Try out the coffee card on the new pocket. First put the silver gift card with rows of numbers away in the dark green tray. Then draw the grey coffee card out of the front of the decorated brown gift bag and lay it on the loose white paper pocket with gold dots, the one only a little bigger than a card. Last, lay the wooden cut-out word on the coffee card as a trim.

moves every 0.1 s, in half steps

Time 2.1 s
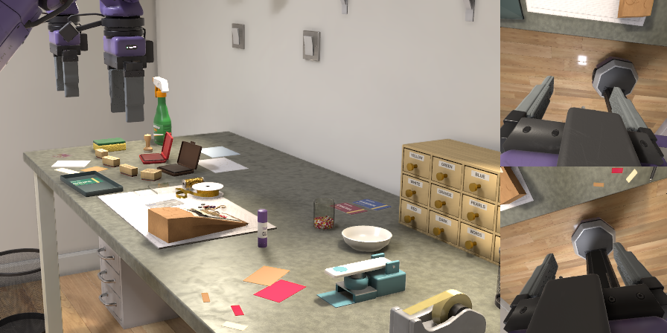C514 R446557553500600500538500408094e436496470 L401560639500600500538500408094e377486561

L500500500500500500482
L506506505
L512514511501498498500
L527532525503496495500
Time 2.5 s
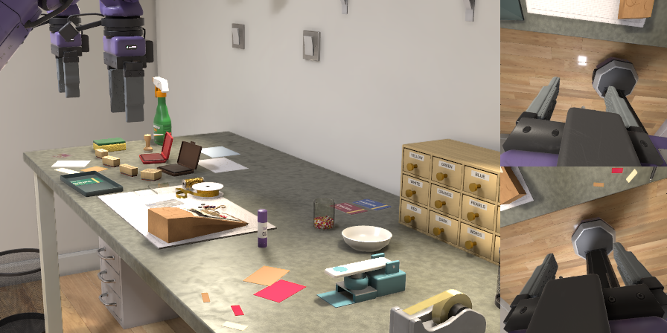C514 R446557553500600500538500408094e436496470 L402560640500600500539500408076e377486562

L544554543504492493500
L560574561504490493500
L574588572505488490500
L580598578507488489500e558548581
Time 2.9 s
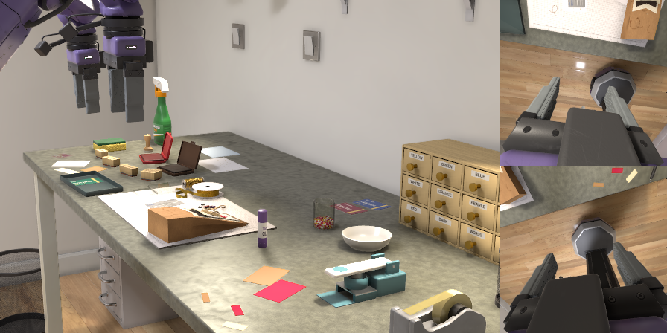C514 R446557553500600500538500408094e436496470 L412572649505600502544500410076e383489571

L580602578507486488500e558556581
L580604578509486487500
L578606577509484487500
L575610573509486487500
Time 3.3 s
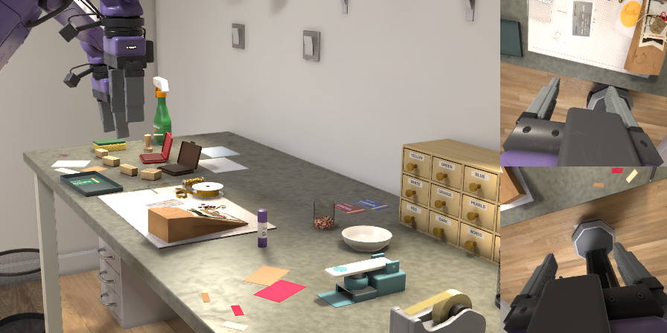C514 R446557553500600500538500408094e436496470 L424588662510599506551500414076e391498584

L572616572507488489500
L566620566505490490500
L562626559506492492500e539598567
L553626551506492492500e535600558
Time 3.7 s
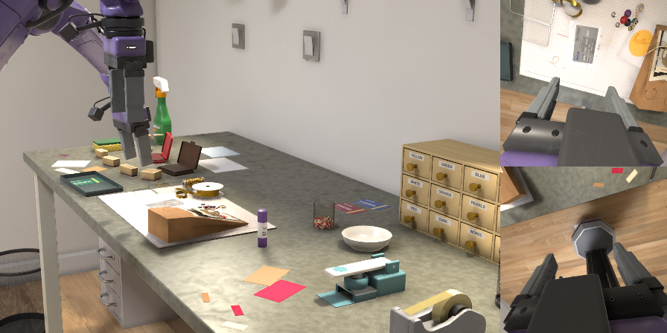C514 R446557553500600500538500408094e436496470 L434607672514599509555500417076e398512596

L547624544506494492500e530600551
L536606537504494493500
L527580527
L518550518
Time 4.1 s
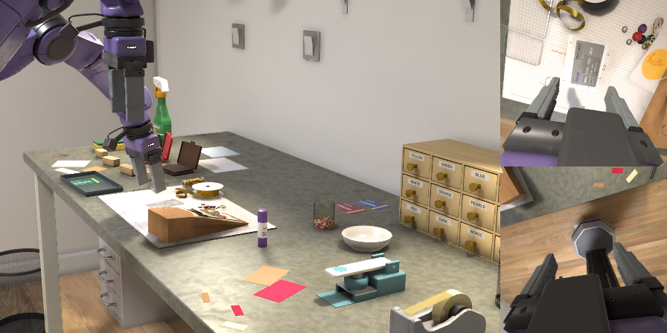C514 R446557553500600500538500408094e436496470 L440623678517598512558500418076e402526604

hold
hold
L500502500
L500500500502500499500
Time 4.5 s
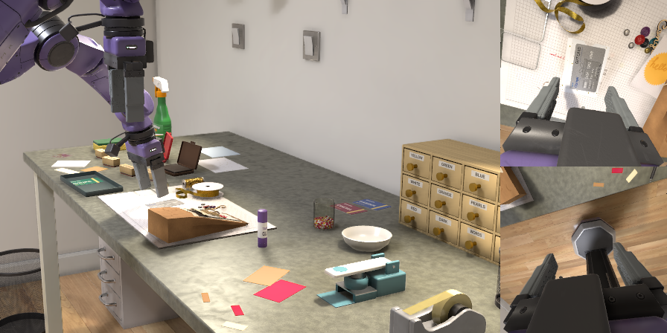C514 R446557553500600500538500408094e436496470 L441625678517598512558500418076e402529605

hold
hold
hold
L501510498500500500482
L501522498
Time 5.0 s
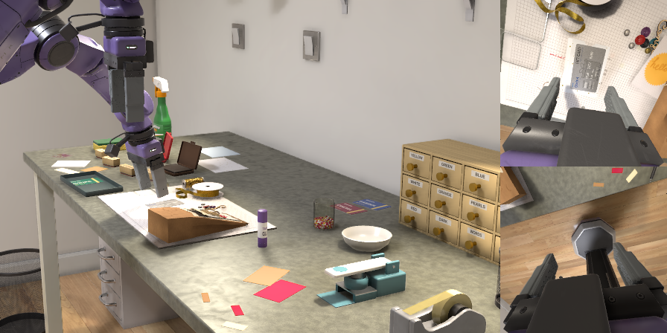C514 R446557553500600500538500408094e436496470 L441625678518598513558500418061e402529605

L504534499
L504538499
L504534499
L504526499
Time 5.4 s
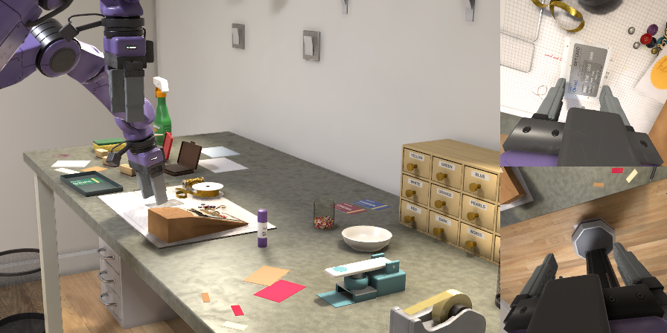C514 R446557553500600500538500408094e436496470 L442631678518598513558500418058e402533606

L502520499
L500518500
hold
hold
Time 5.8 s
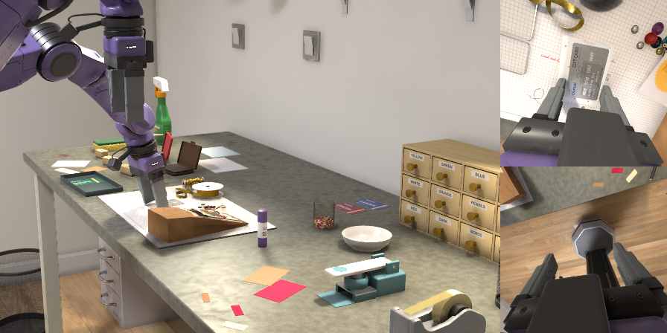C514 R446557553500600500538500408094e436496470 L442633678518598513558500418058e403535607

hold
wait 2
L500506500500500500497
hold
L500506500500500500497
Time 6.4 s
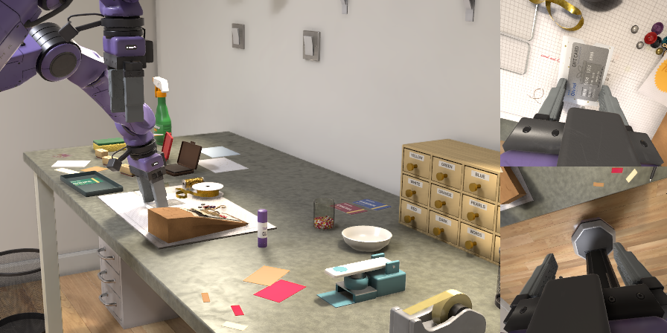C514 R446557553500600500538500408094e436496470 L442633678518598513558500418054e403535607

hold
L500506500500500500497
hold
L500504500
L500500500
L500492500
L500484500
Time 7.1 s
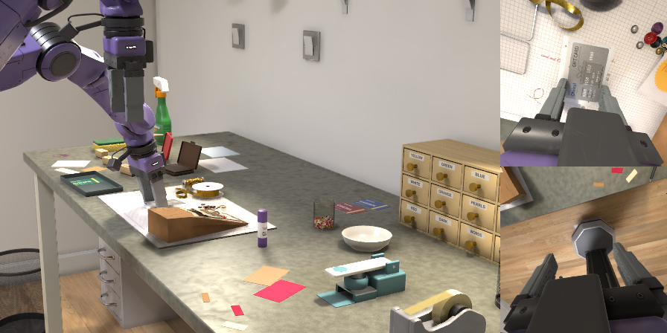C514 R446557553500600500538500408094e436496470 L442633678518598513558500418054e403534607

L500480500
L500482500
hold
hold
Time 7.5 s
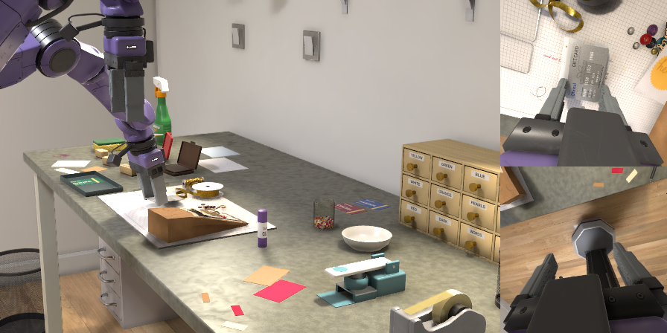C514 R446557553500600500538500408094e436496470 L442631678518598513558500418054e402532606

hold
hold
L497490503
L492476507
L477458520
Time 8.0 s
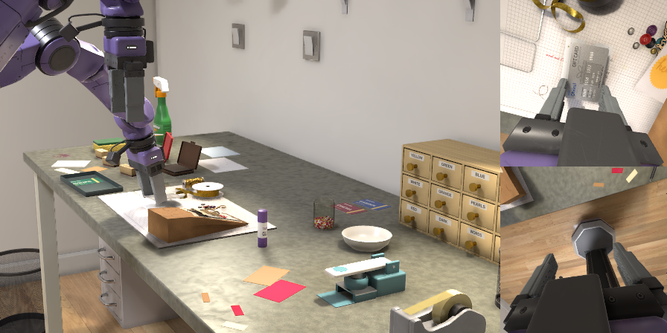C514 R446557553500600500538500408094e436496470 L441629679518598513558500418054e402532606

L457448532
L432456552498502501500e466478527
L412470569e458490540
L397486580500504500500
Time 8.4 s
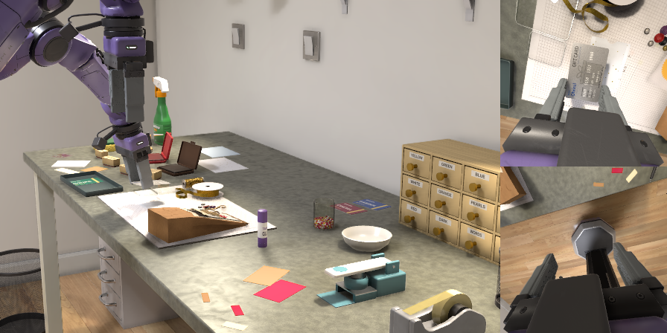C514 R446557553500600500538500408094e436496470 L431622687518598512557500418054e398528610

L392494585500506500500
L390498586
L390498586501506502500
L390500586
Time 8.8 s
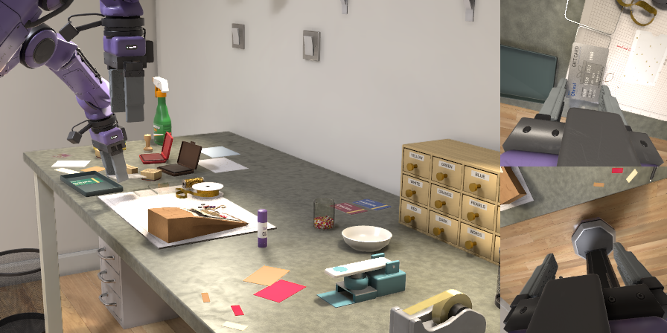C514 R446557553500600500538500408094e436496470 L414622700518598511555500416054e388530620

L392500583500504500500
L400508576500504500500
L412518567
L434536551
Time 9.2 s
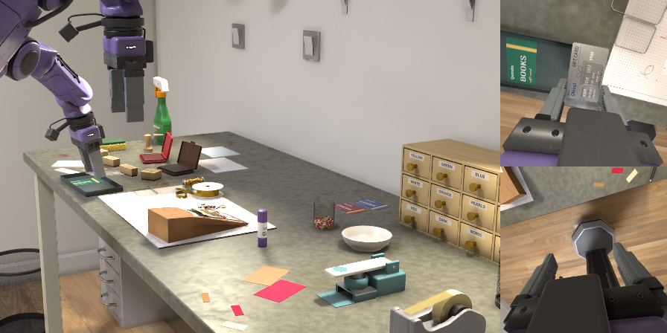C514 R446557553500600500538500408094e436496470 L398623712518598511553499415054e377537629

L453548537502502499500
L472552523
L483546513
L492536507
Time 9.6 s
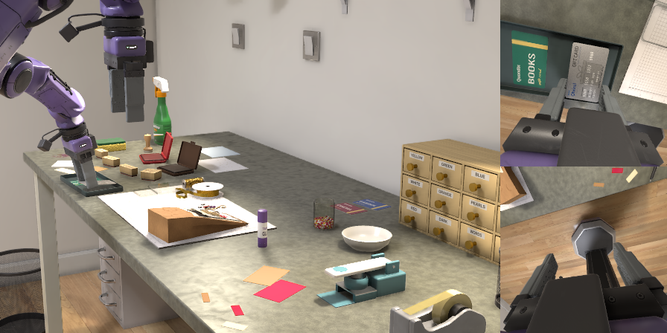C514 R446557553500600500538500408094e436496470 L393631716519598511552500415054e371547632

L497528503
L498518501
hold
hold
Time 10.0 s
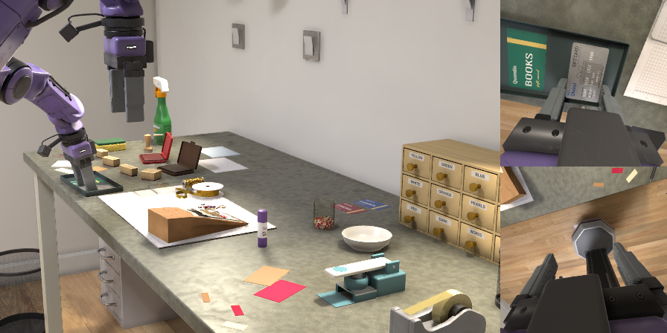C514 R446557553500600500538500408094e436496470 L393634716519598511552500415054e371550633

hold
L500500500500500500508
hold
hold
hold
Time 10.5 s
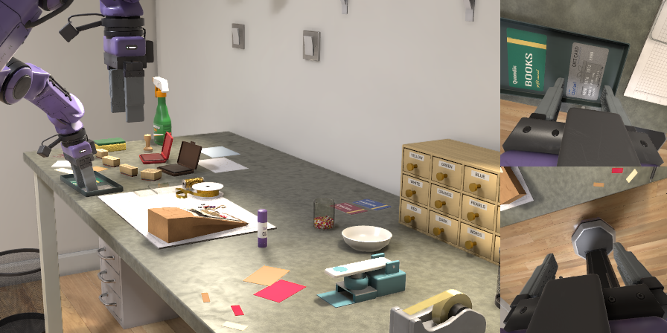C514 R446557553500600500538500408094e436496470 L393634716519598511552500415062e371550633

R501504504502498499460
R502512514505494496460
R504528532510488493460 L501494498
R507548552515478487460 L501482498
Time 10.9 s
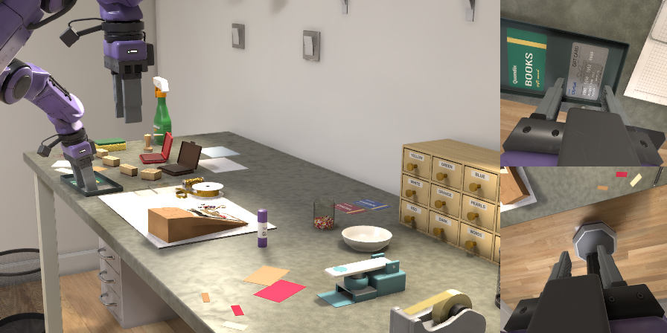C514 R446559556502600503542502409030e437497470 L393634716519598511552500415062e371550633

R509564570520472483460 L510460493500500500473e518462490
R510574583525466480484 L521434485e527440486
R510576589527464479500 L543428470501500498500
R510578589528464477500 L572438449503500495500
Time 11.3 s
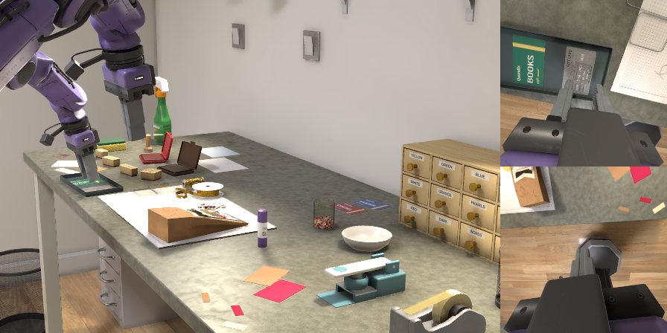C514 R448571569511598516558507419000e440502476 L397625714520597512552500415035e374542631

R510578589528464477500 L597460433504500493500
R511578591528462477500 L612480422506498492500
R510578593529462479500 L617492418506498492500
R510578593529462479500e510548545 L619496416506498492500e563456439
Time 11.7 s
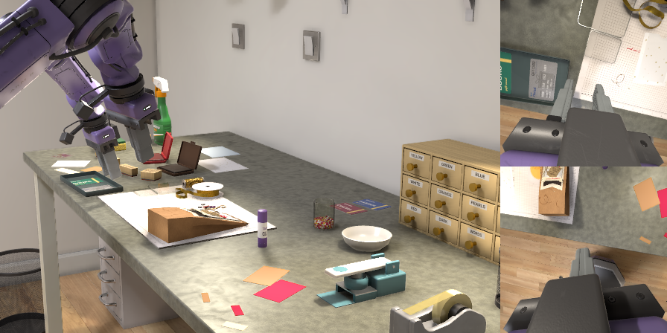C514 R449582581517594531572510431000e442509483 L412622703523596515553500415035e384530623

R509576591529464479500 L619498416505500490500e561466440
R508576589528464477500 L621498415505500490500
R506576590528462477500 L619498416505500490500
R507576592528462477500 L621498415505500490500
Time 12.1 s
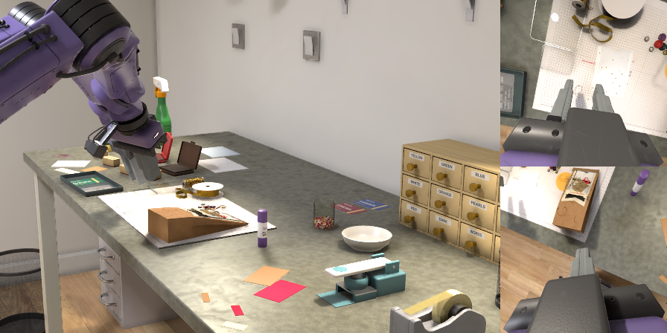C514 R451594595520586548585509448000e443517491 L431621690528594518553500415035e393525613

R507576592529462479500 L619498418505500490500
R506576590529464479500 L621498417505500490500
R505572586529464479500 L621496417505500490500e547502435
R504568582527464477500e499596538 L621498415507500489500
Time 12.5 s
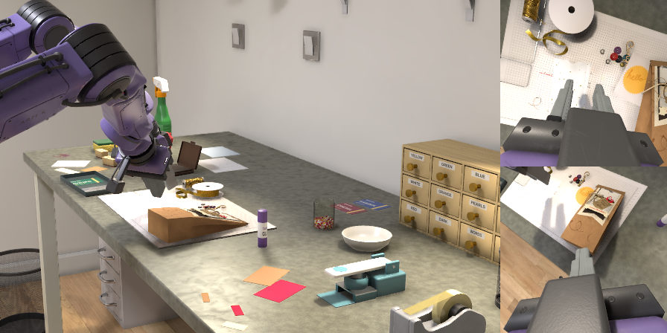C514 R452607611517574565595505470000e444530498 L452621676534592521553500415035e400523604

R504562574523472480500e496598535 L621498415507500489500
R506556567515482487500 L621498415505498490500
R505550559 L619500416505498490500
R504542549 L619504416505500490500
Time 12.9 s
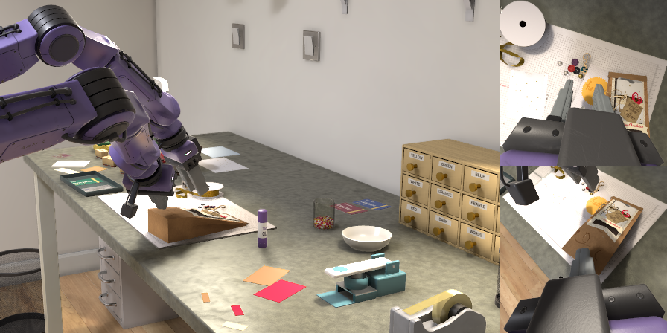C514 R453616622515567572598500480000e442545504 L471621663538589525554500416035e408526593

R504534534 L613512419505500490500
R504526520 L606524424
R502518508 L587530436
R501512504 L565528453
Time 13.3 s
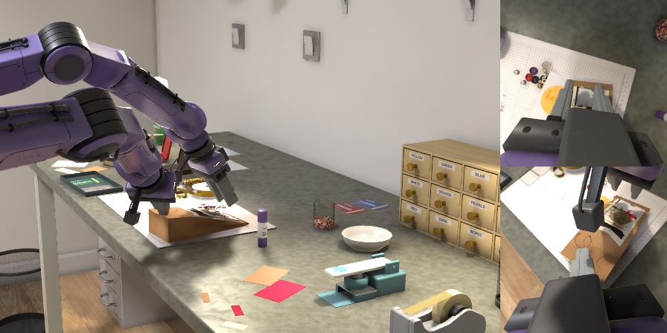C514 R453620625515567573598500480000e439552507 L487624651541587527554500416035e413533585

L541522471
hold
L508504493
hold
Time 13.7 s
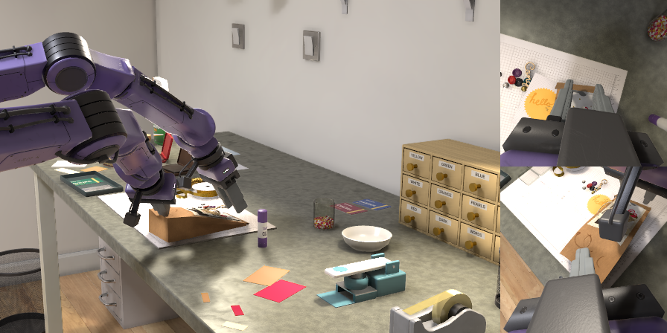C514 R453621625515567573598500480000e439553507 L491626649541587527554500416035e415538583

hold
L500500500
hold
L501508504
L504514507
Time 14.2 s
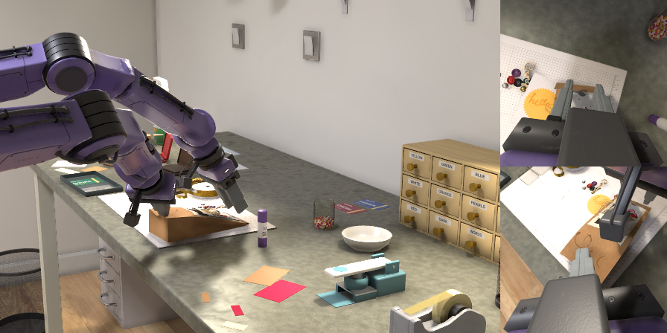C514 R453621625515567573598500480000e439553508 L491627649541587527554500416035e415538584

L504518507
L502518506
L501516502
L498512499
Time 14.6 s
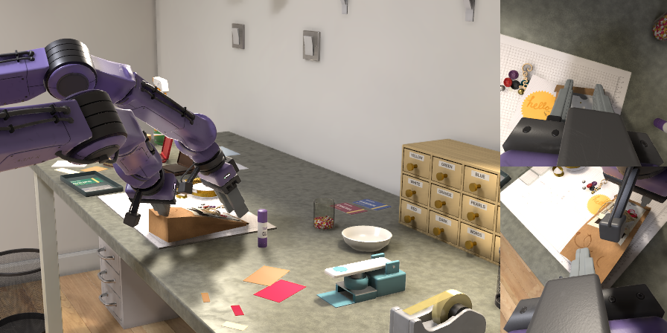C514 R453621625515567573598500480000e439553508 L492629650541587527554500416035e415541585

L499508498
hold
hold
hold
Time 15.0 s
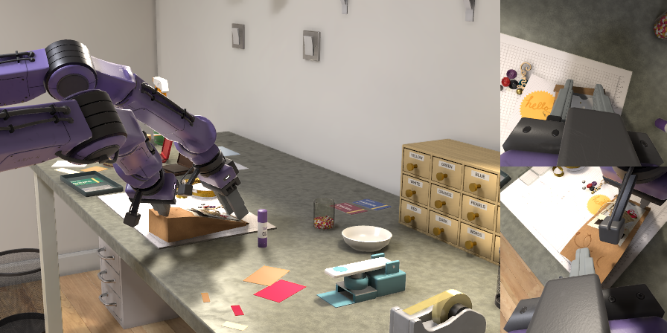C514 R453621625515567573598500480000e439553508 L492630649541587527554500416035e415541585

hold
L500502500
hold
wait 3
L507504504501500498500
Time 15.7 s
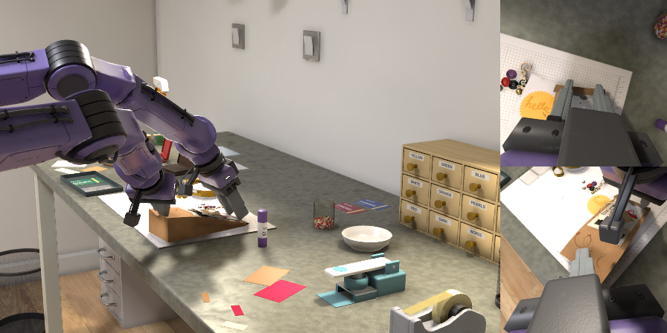C514 R453621625515567573598500480000e439553508 L492630649542587527554500416035e415541585

L514506510505500494500
L523508514506500492500
L527510519507500489500
L529508518507500489500
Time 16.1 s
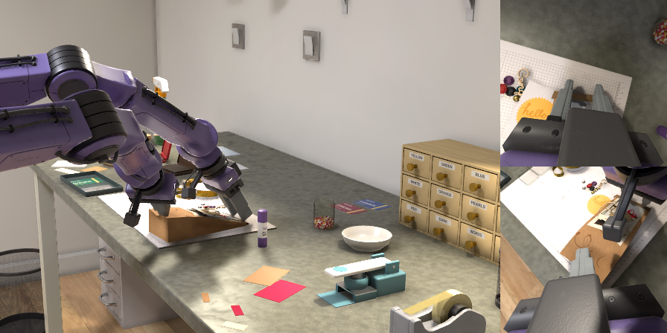C514 R453621625515567573598500480000e438553508 L495631651545585529554500416035e415544586

L526508517507500489529
L518500511
L510496505
L499492498
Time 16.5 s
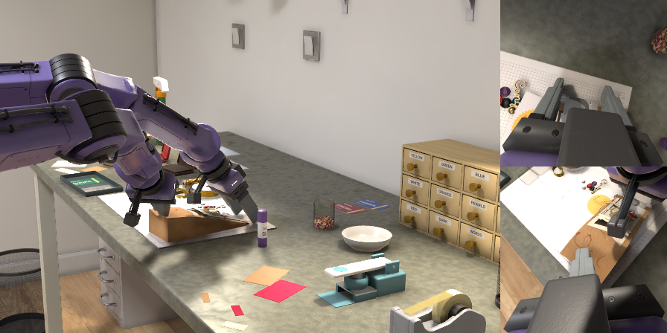C514 R453621625515567573598500480000e439553508 L498632653548582531554500416064e415548588

L492494494
L487500491e500480487
R499500498e505506496 L487504491e503488491
L489506493e503492495
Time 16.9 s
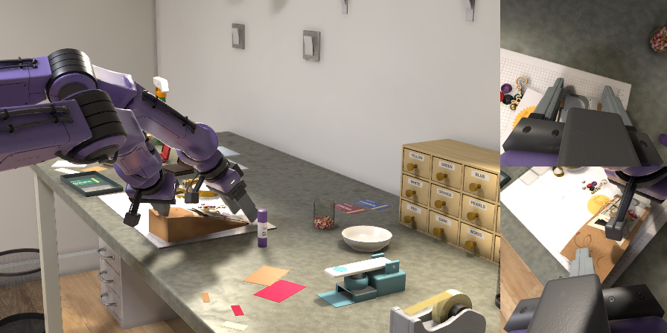C514 R453621625515567573598500480000e439553507 L496632652548582531554500416064e415545587

Le500494494
L498502499
hold
hold
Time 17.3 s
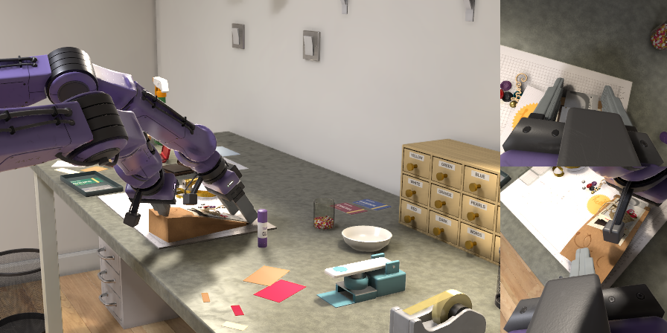C514 R453621625515567573598500480000e439553507 L496632652548582531554500416064e415545586

hold
hold
L498500499
L497500497500500500497
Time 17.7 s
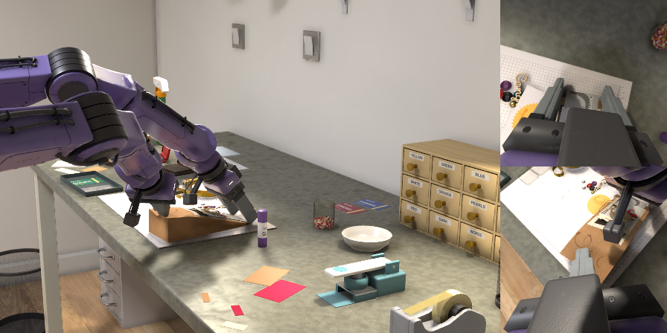C514 R453621625515567573598500480000e439553507 L496632652548582531554500416064e415545586

hold
L498502499500500500497
hold
L500504500500500500497
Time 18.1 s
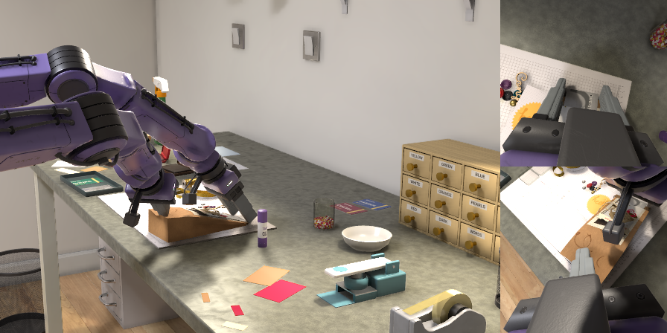C514 R453621625515567573598500480000e439553507 L495632652549581531554500416058e415544586

hold
L500502500500500500497
hold
hold
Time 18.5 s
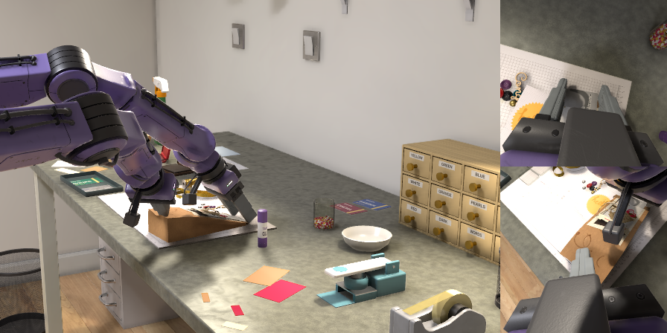C514 R453621625515567573598500480000e439553507 L495632652549581532554500416053e415544586

hold
hold
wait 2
R495500497 L505502503502500499500
R492500494 L513500509501500498500
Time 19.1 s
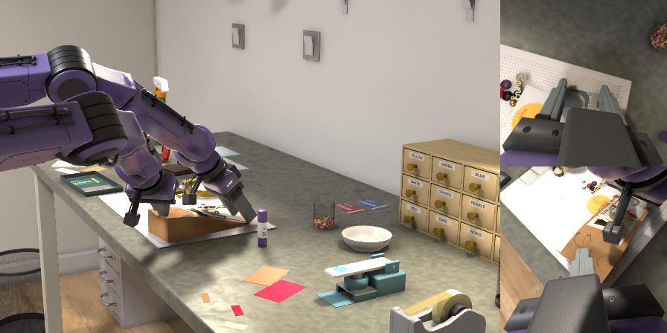C514 R453621625515567573598500480000e439553507 L495632652549581532554500416053e415544586

R487502491 L521500514503500495500
R484502490e510490491 L527498519504500493500
R484502490e512496492 L529498520504500493500
R484500490e512498490 L531498520504500493500
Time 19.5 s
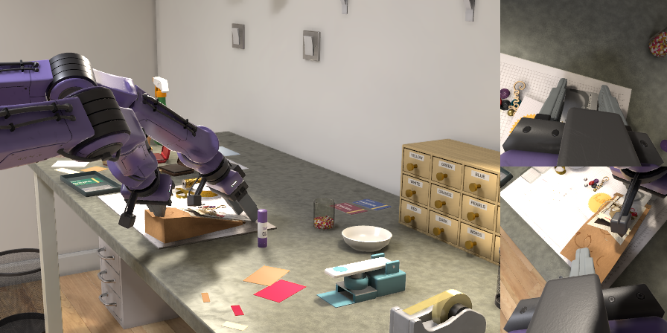C514 R451621624515567573598500480000e440552506 L499632654551579533554500416054e415548588

R489500493 L534498521504502493500
L532496522506500492500
L529494520506500492500
L526490517506500492500
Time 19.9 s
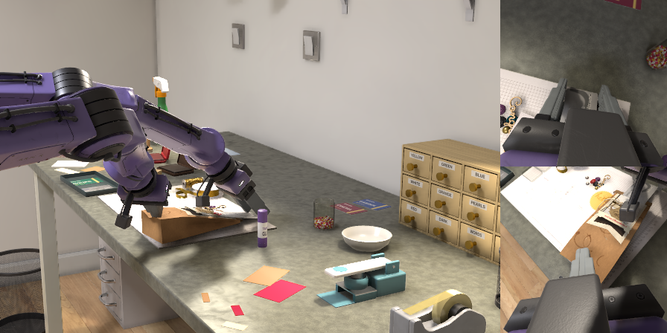C514 R449621623515567573598500480000e441551505 L504632657554576535554500416053e414555591

L520484511
L512480507503500495500
L506484500
L502490499501500498500
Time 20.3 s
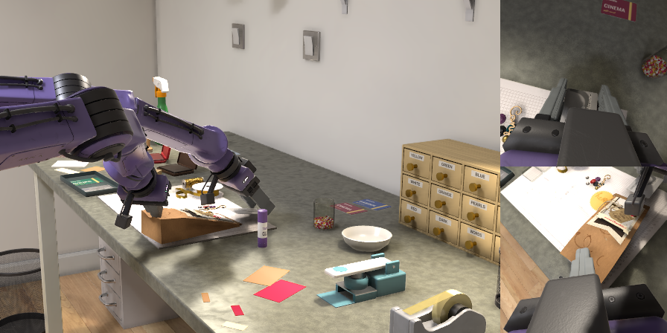C514 R449621623515567573598500480000e441551505 L506629659556574536554500416053e413557592

hold
L500498500
hold
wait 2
L498486501
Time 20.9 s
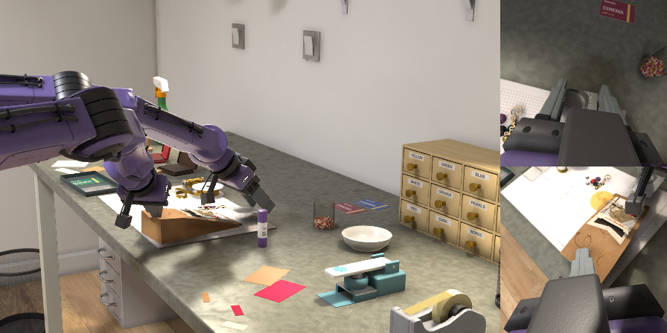C514 R449621623515567573598500480000e441551505 L506629659557574537554500416053e413556592

R500498500 L495472504
R500488500 L479458515
R499474498 L456454526501500498500
R498456492 L424464546503498495500
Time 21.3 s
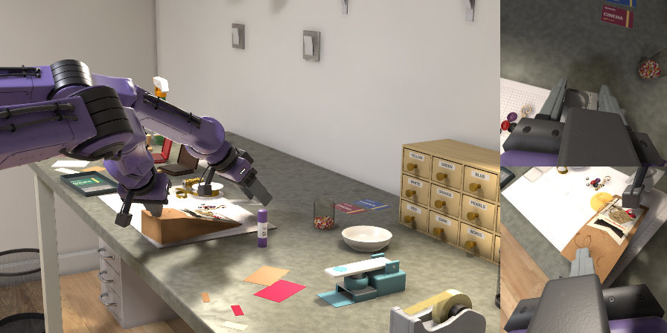C514 R449620623515567573598500480000e441550505 L504623661557573537554500416053e413549591

R495442485 L399480558505498494500
R493428469 L381496568505498494500
R491420457 L374502568505498494500
R488418447 L374502566505498494500
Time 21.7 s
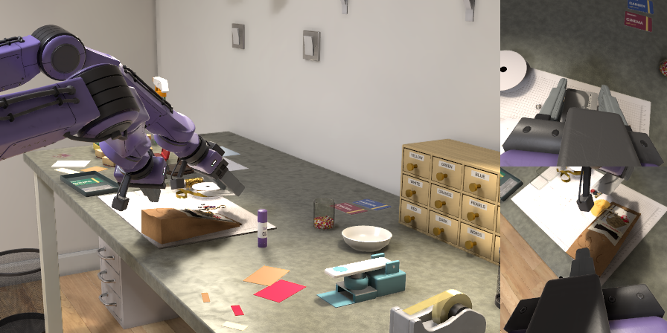C514 R448609619515567573598500480000e445541501 L486622672559570540556500417053e403533605

R488420445 L377498563504500493500e320486657
R487434452 L383496563506500492500e323514631
R491450463 L388500563506500492500e338530600
R496472478 L405514558e372542568
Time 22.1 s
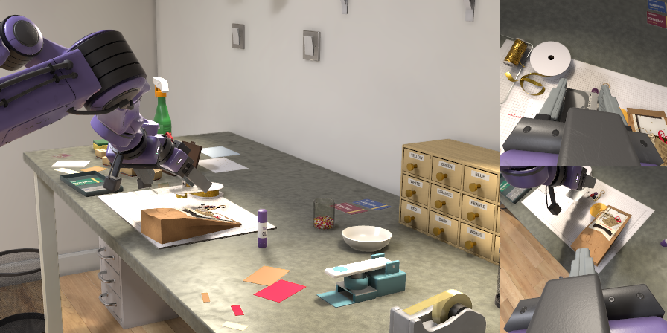C514 R447598611515567573598500480000e448530494 L467622682561567542556500417053e376532628

R499486490 L420532547e407546545
L443544534e440548529
L461548522499500498500e464546519
L477542513e481540512
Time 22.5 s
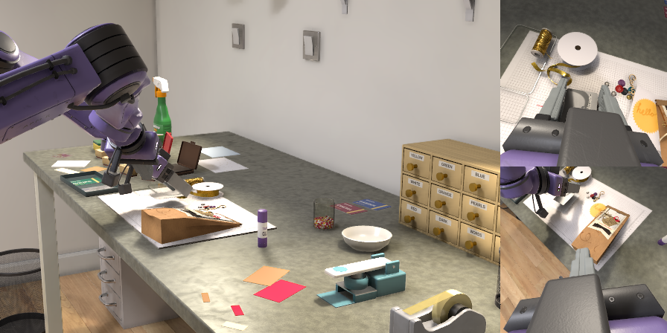C514 R447597610515567573598500480000e448529492 L457627688562566543556500417053e364539634

L487534506
hold
L498510501
hold
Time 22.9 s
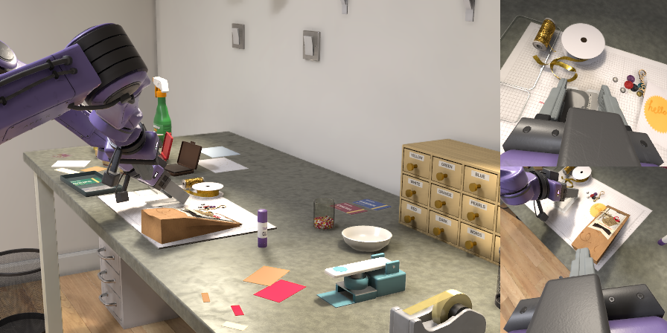C514 R447597610515567573598500480000e448529492 L455631689562566542556500417053e363543635

hold
hold
hold
L500500500500500500509
hold
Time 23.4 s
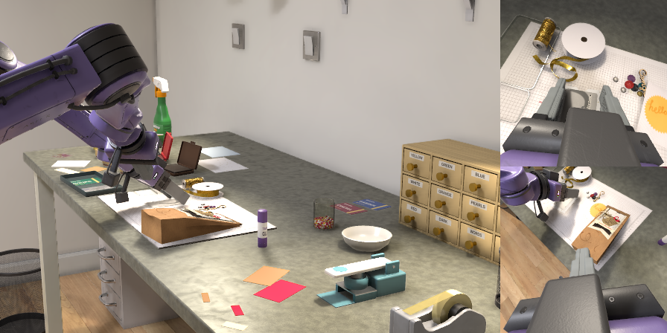C514 R446597610515567573598500480000e448529493 L455632689562566542556500417062e363543635

hold
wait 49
L500494500
L502484499
L510470493499500502490
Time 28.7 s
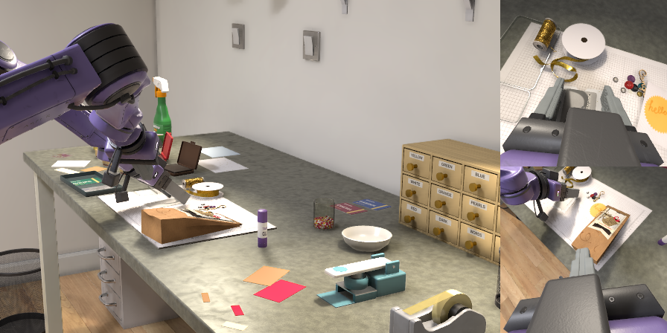C514 R447597610515567573598500480000e448529492 L455631689562566542556500417062e363543635

L521456487497498505465
L533458479495498510500
L545472476490496516500
L554484473487496519500
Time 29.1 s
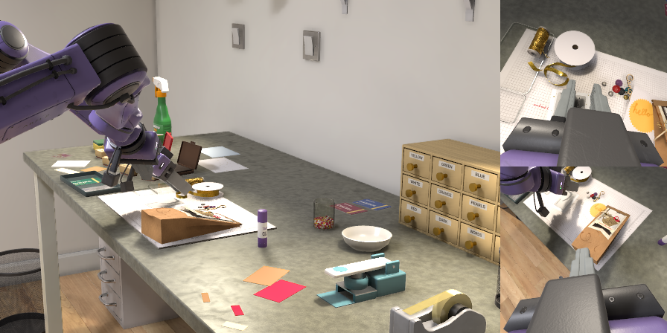C514 R446597610515567573598500480000e448529493 L459626686559570540557499418027e373533629

L567488473486494521500
L583488464483494526500
L594492452480494529500
L598502443482496529500
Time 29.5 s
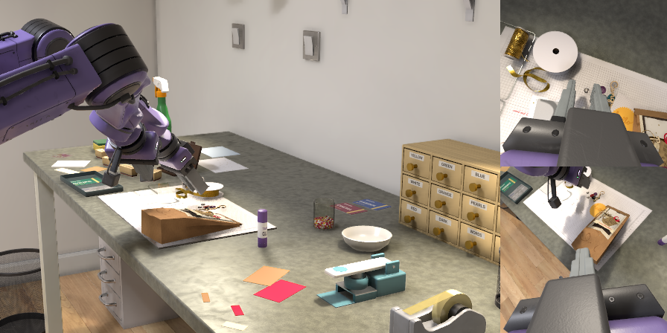C514 R447597610515567573598500480000e448529493 L470625682549580535559499419027e402534607

L586514447486496523500
L565522459
L542520475
L523514487
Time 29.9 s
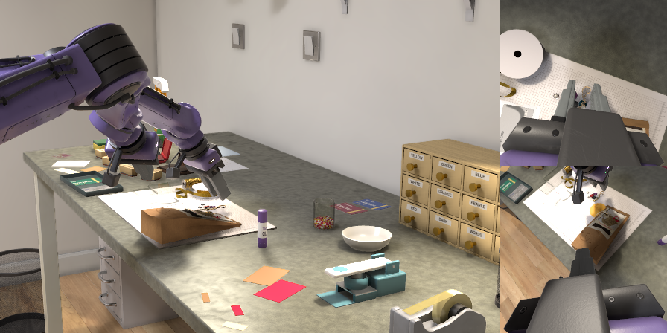C514 R447597610515567573598500480000e448529492 L482627675540586531560500420027e409546600

hold
hold
hold
hold
L501506502
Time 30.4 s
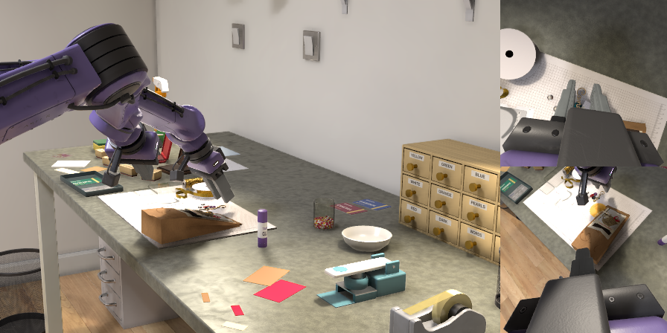C514 R447597610515567573598500480000e448529492 L484628674540586531560500420027e409548600

L501512504
L502518506
L504520505
L501518504
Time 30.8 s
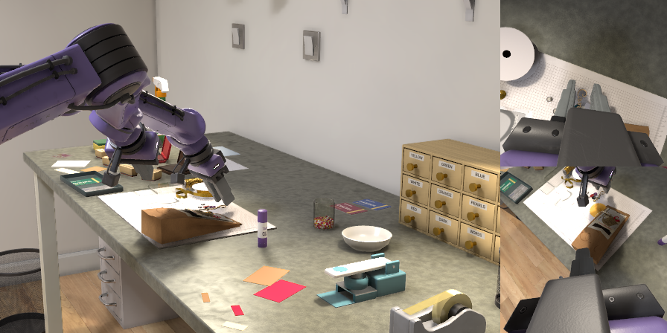C514 R447597610515567573598500480000e448529492 L484630675540586531561500420027e409551601

L500516500
L500510500
hold
hold
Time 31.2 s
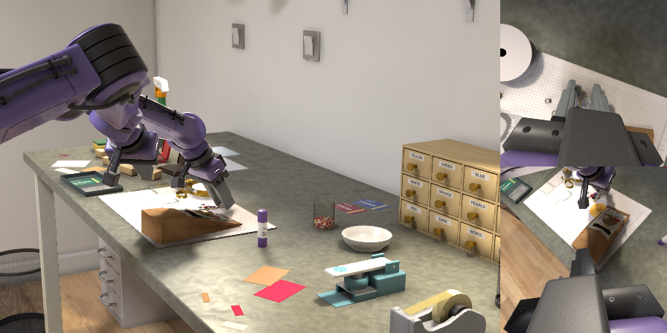C514 R447597610515567573598500480000e448529492 L484632675540586531561500420027e408553602

hold
hold
L500498500499500498497
hold
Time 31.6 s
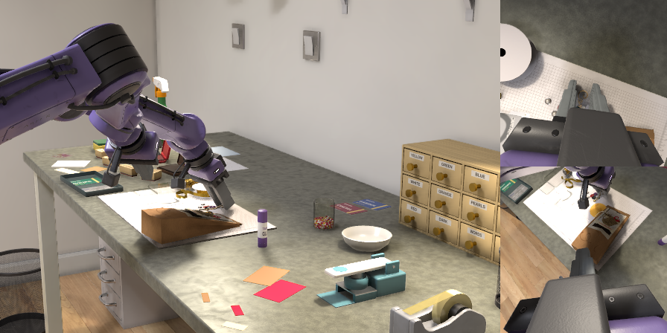C514 R447597610515567573598500480000e448529492 L484632675540586531561500420024e408553602

L500498500500500500497
hold
L499500498500500500497
hold
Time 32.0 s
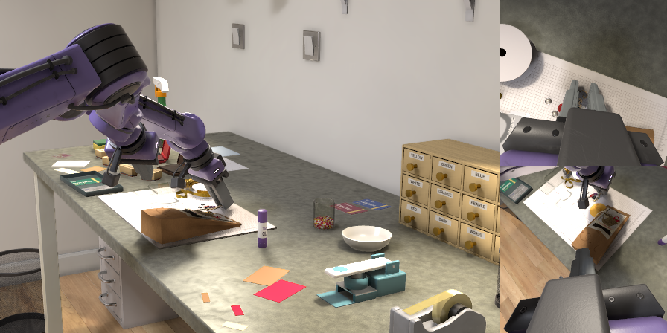C514 R447597610515567573598500480000e448529492 L484632675540586531561500420018e408553602

L499500498500500500497
L500500500
L500500500500500500497
hold
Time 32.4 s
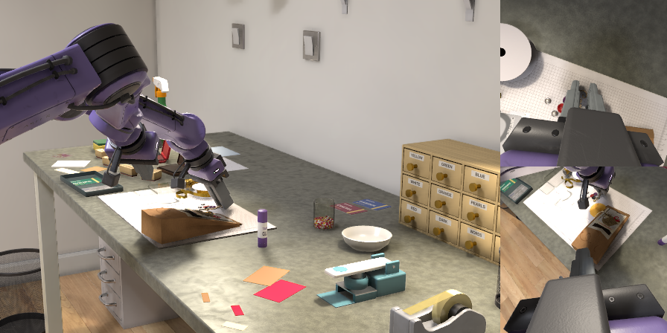C514 R447597610515567573598500480000e448529492 L484632675540586531561500420016e408553602

hold
hold
L499494502
L494488508
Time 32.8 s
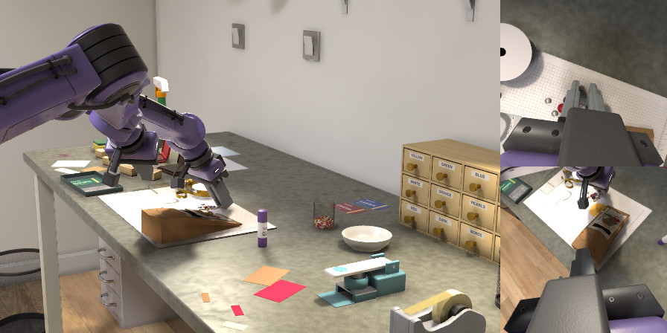C514 R447597610515567573598500480000e448529492 L484632675540586530561500421016e408553602

L487484519
L477482528
L474484533
L476486530
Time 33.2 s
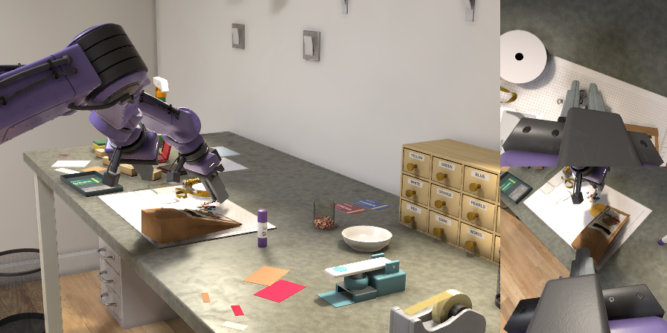C514 R447597610515567573598500480000e448529492 L481630679540586531561500421016e407551604

L484490522
hold
hold
hold
hold
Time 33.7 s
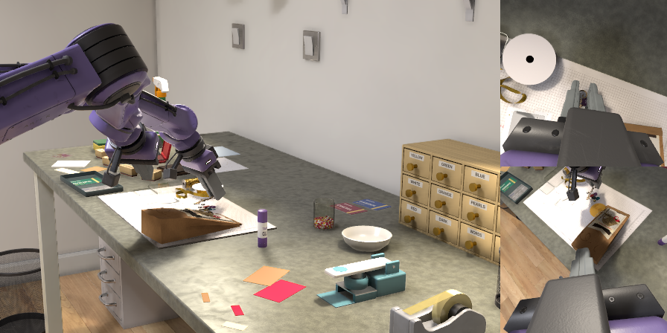C514 R447597610515567573598500480000e448529492 L479629681540586530561500420016e406550605

L490500503
L479498506500504500500
L456498513500508500500
L437494519500512500500
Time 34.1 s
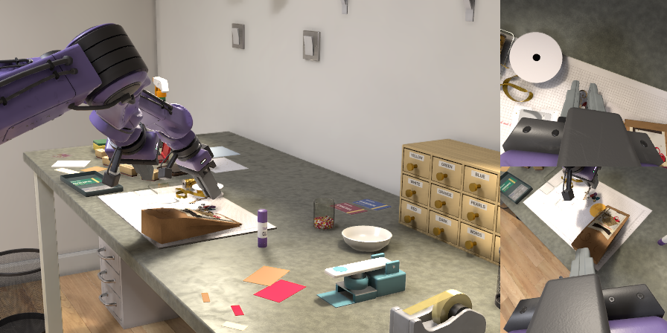C514 R447597610515567573598500480000e448529492 L475629683541586530559500419016e406548606

L417496523500514500500
L409496524500516500500
L413498522500516500500
L422502519500514500500e461460531
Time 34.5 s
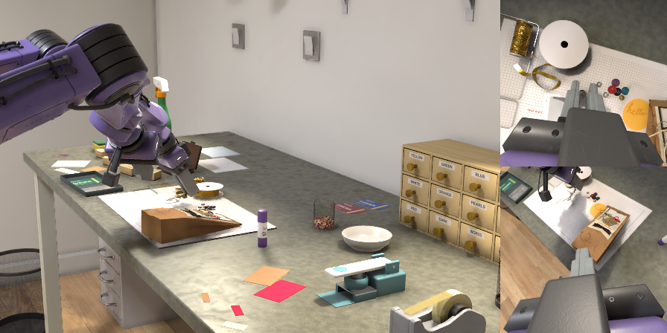C514 R446597610515567573598500480000e448529492 L462628686544586526552500415016e400538611

L438512515
L453520512
L471522507
L484520503
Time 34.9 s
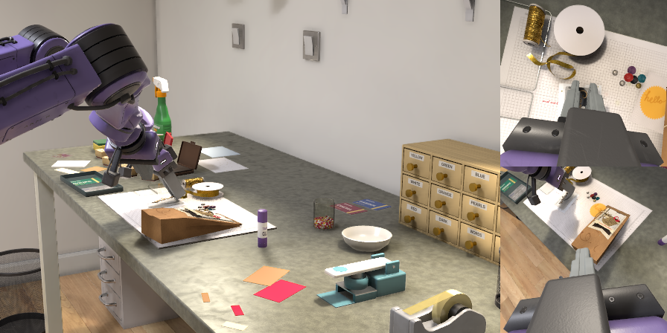C514 R447597610515567573598500480000e448529492 L455631688544586525549500413016e396535614

L494514502
hold
L500502500
hold
hold
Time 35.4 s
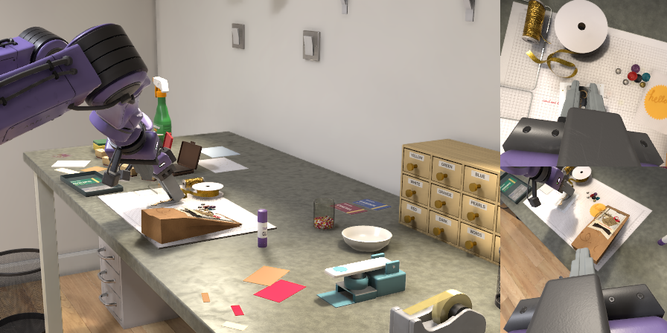C514 R447597610515567573598500480000e448529492 L454632688544586525549500413016e396536615

hold
L500500500500500500512
hold
hold
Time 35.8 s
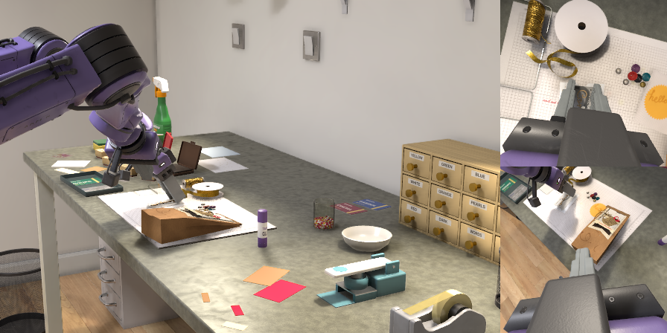C514 R447597610515567573598500480000e448529492 L454632688544586525549500413028e396536615

hold
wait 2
L500492500
L500478500
L498462499500500500540
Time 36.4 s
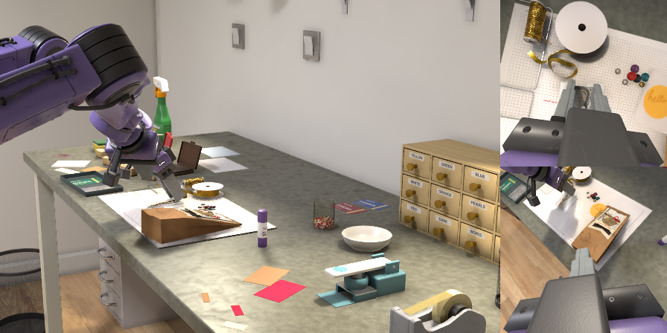C514 R447597610515567573598500480000e448529492 L454631689544586525549500413028e396536615

L488446495499500502540
L470434490496500507540
L442424482492502515527
L420418476488502522500
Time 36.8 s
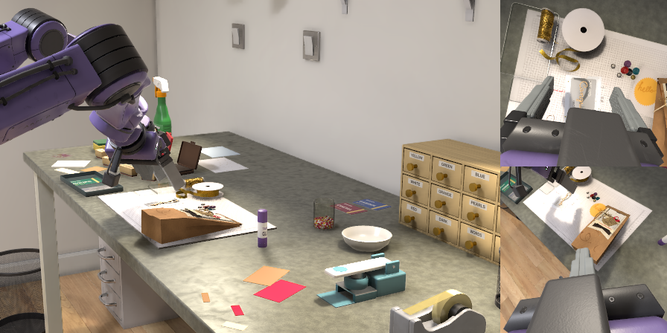C514 R447597610515567573598500480000e448529492 L449620687541589523549500413094e395527613

L404418473485502527500e488422462
L409426475487502525500e491436465
L427442480489502520500
L452462487492502515500
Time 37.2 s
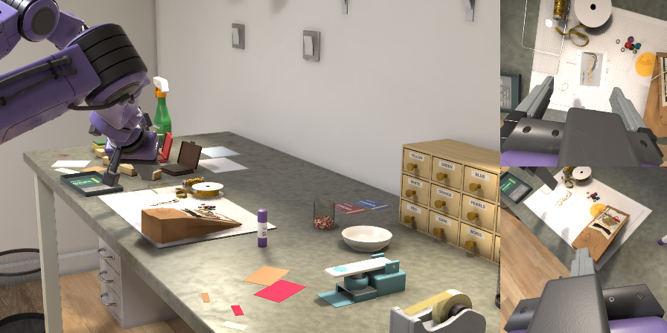C514 R447597610515567573598500480000e448529492 L436609683530594516548500412094e393516607

hold
L489494497497500505500
hold
hold
hold
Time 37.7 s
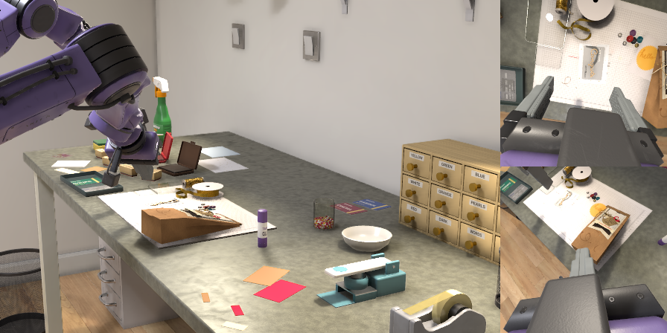C514 R447597610515567573598500480000e448529492 L434608683527595515548500412094e392514606

R499500498500500500540
R500500500500500500540
R500500500500500500540
R500500500500500500540
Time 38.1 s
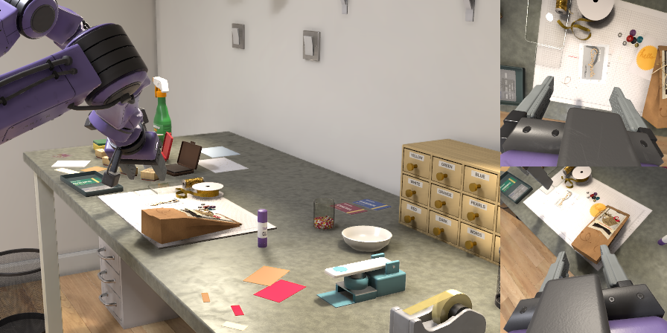C514 R447597610515567573598500480056e448529492 L434608683527595515548500412094e392514606

R500500500500500500538
hold
hold
hold
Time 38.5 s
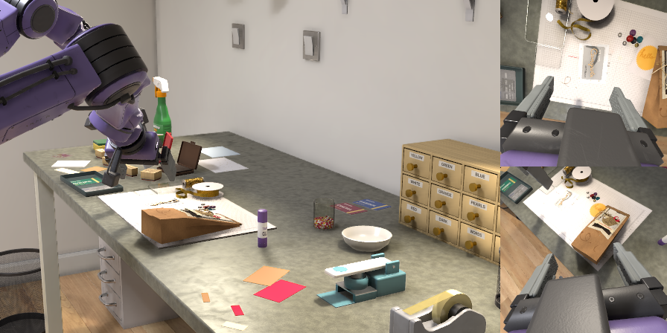C514 R447597610515567573598500480094e448529493 L434608683527595515548500412094e392514606

hold
hold
hold
hold
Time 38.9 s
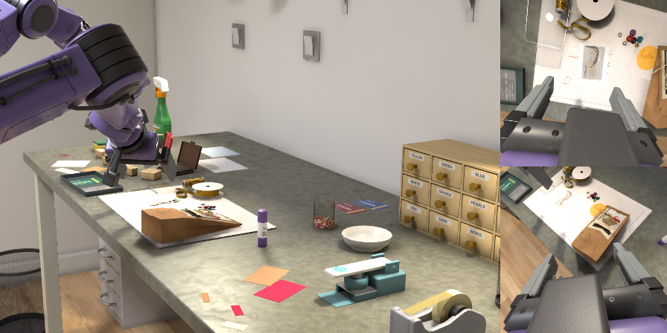C514 R447597610515567573598500480094e448529493 L434608683527595515548500412094e392514606

hold
hold
hold
hold
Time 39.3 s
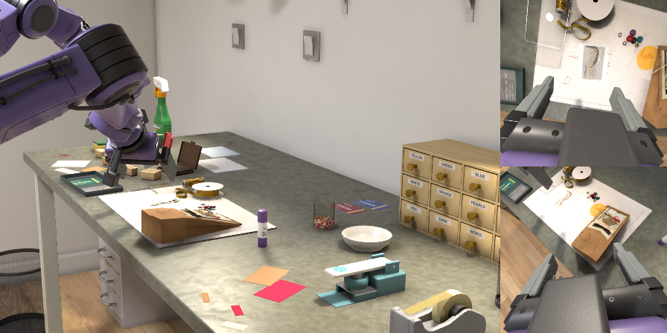C514 R447597610515567573598500480094e448529493 L434608683527595515548500412094e392514606

done
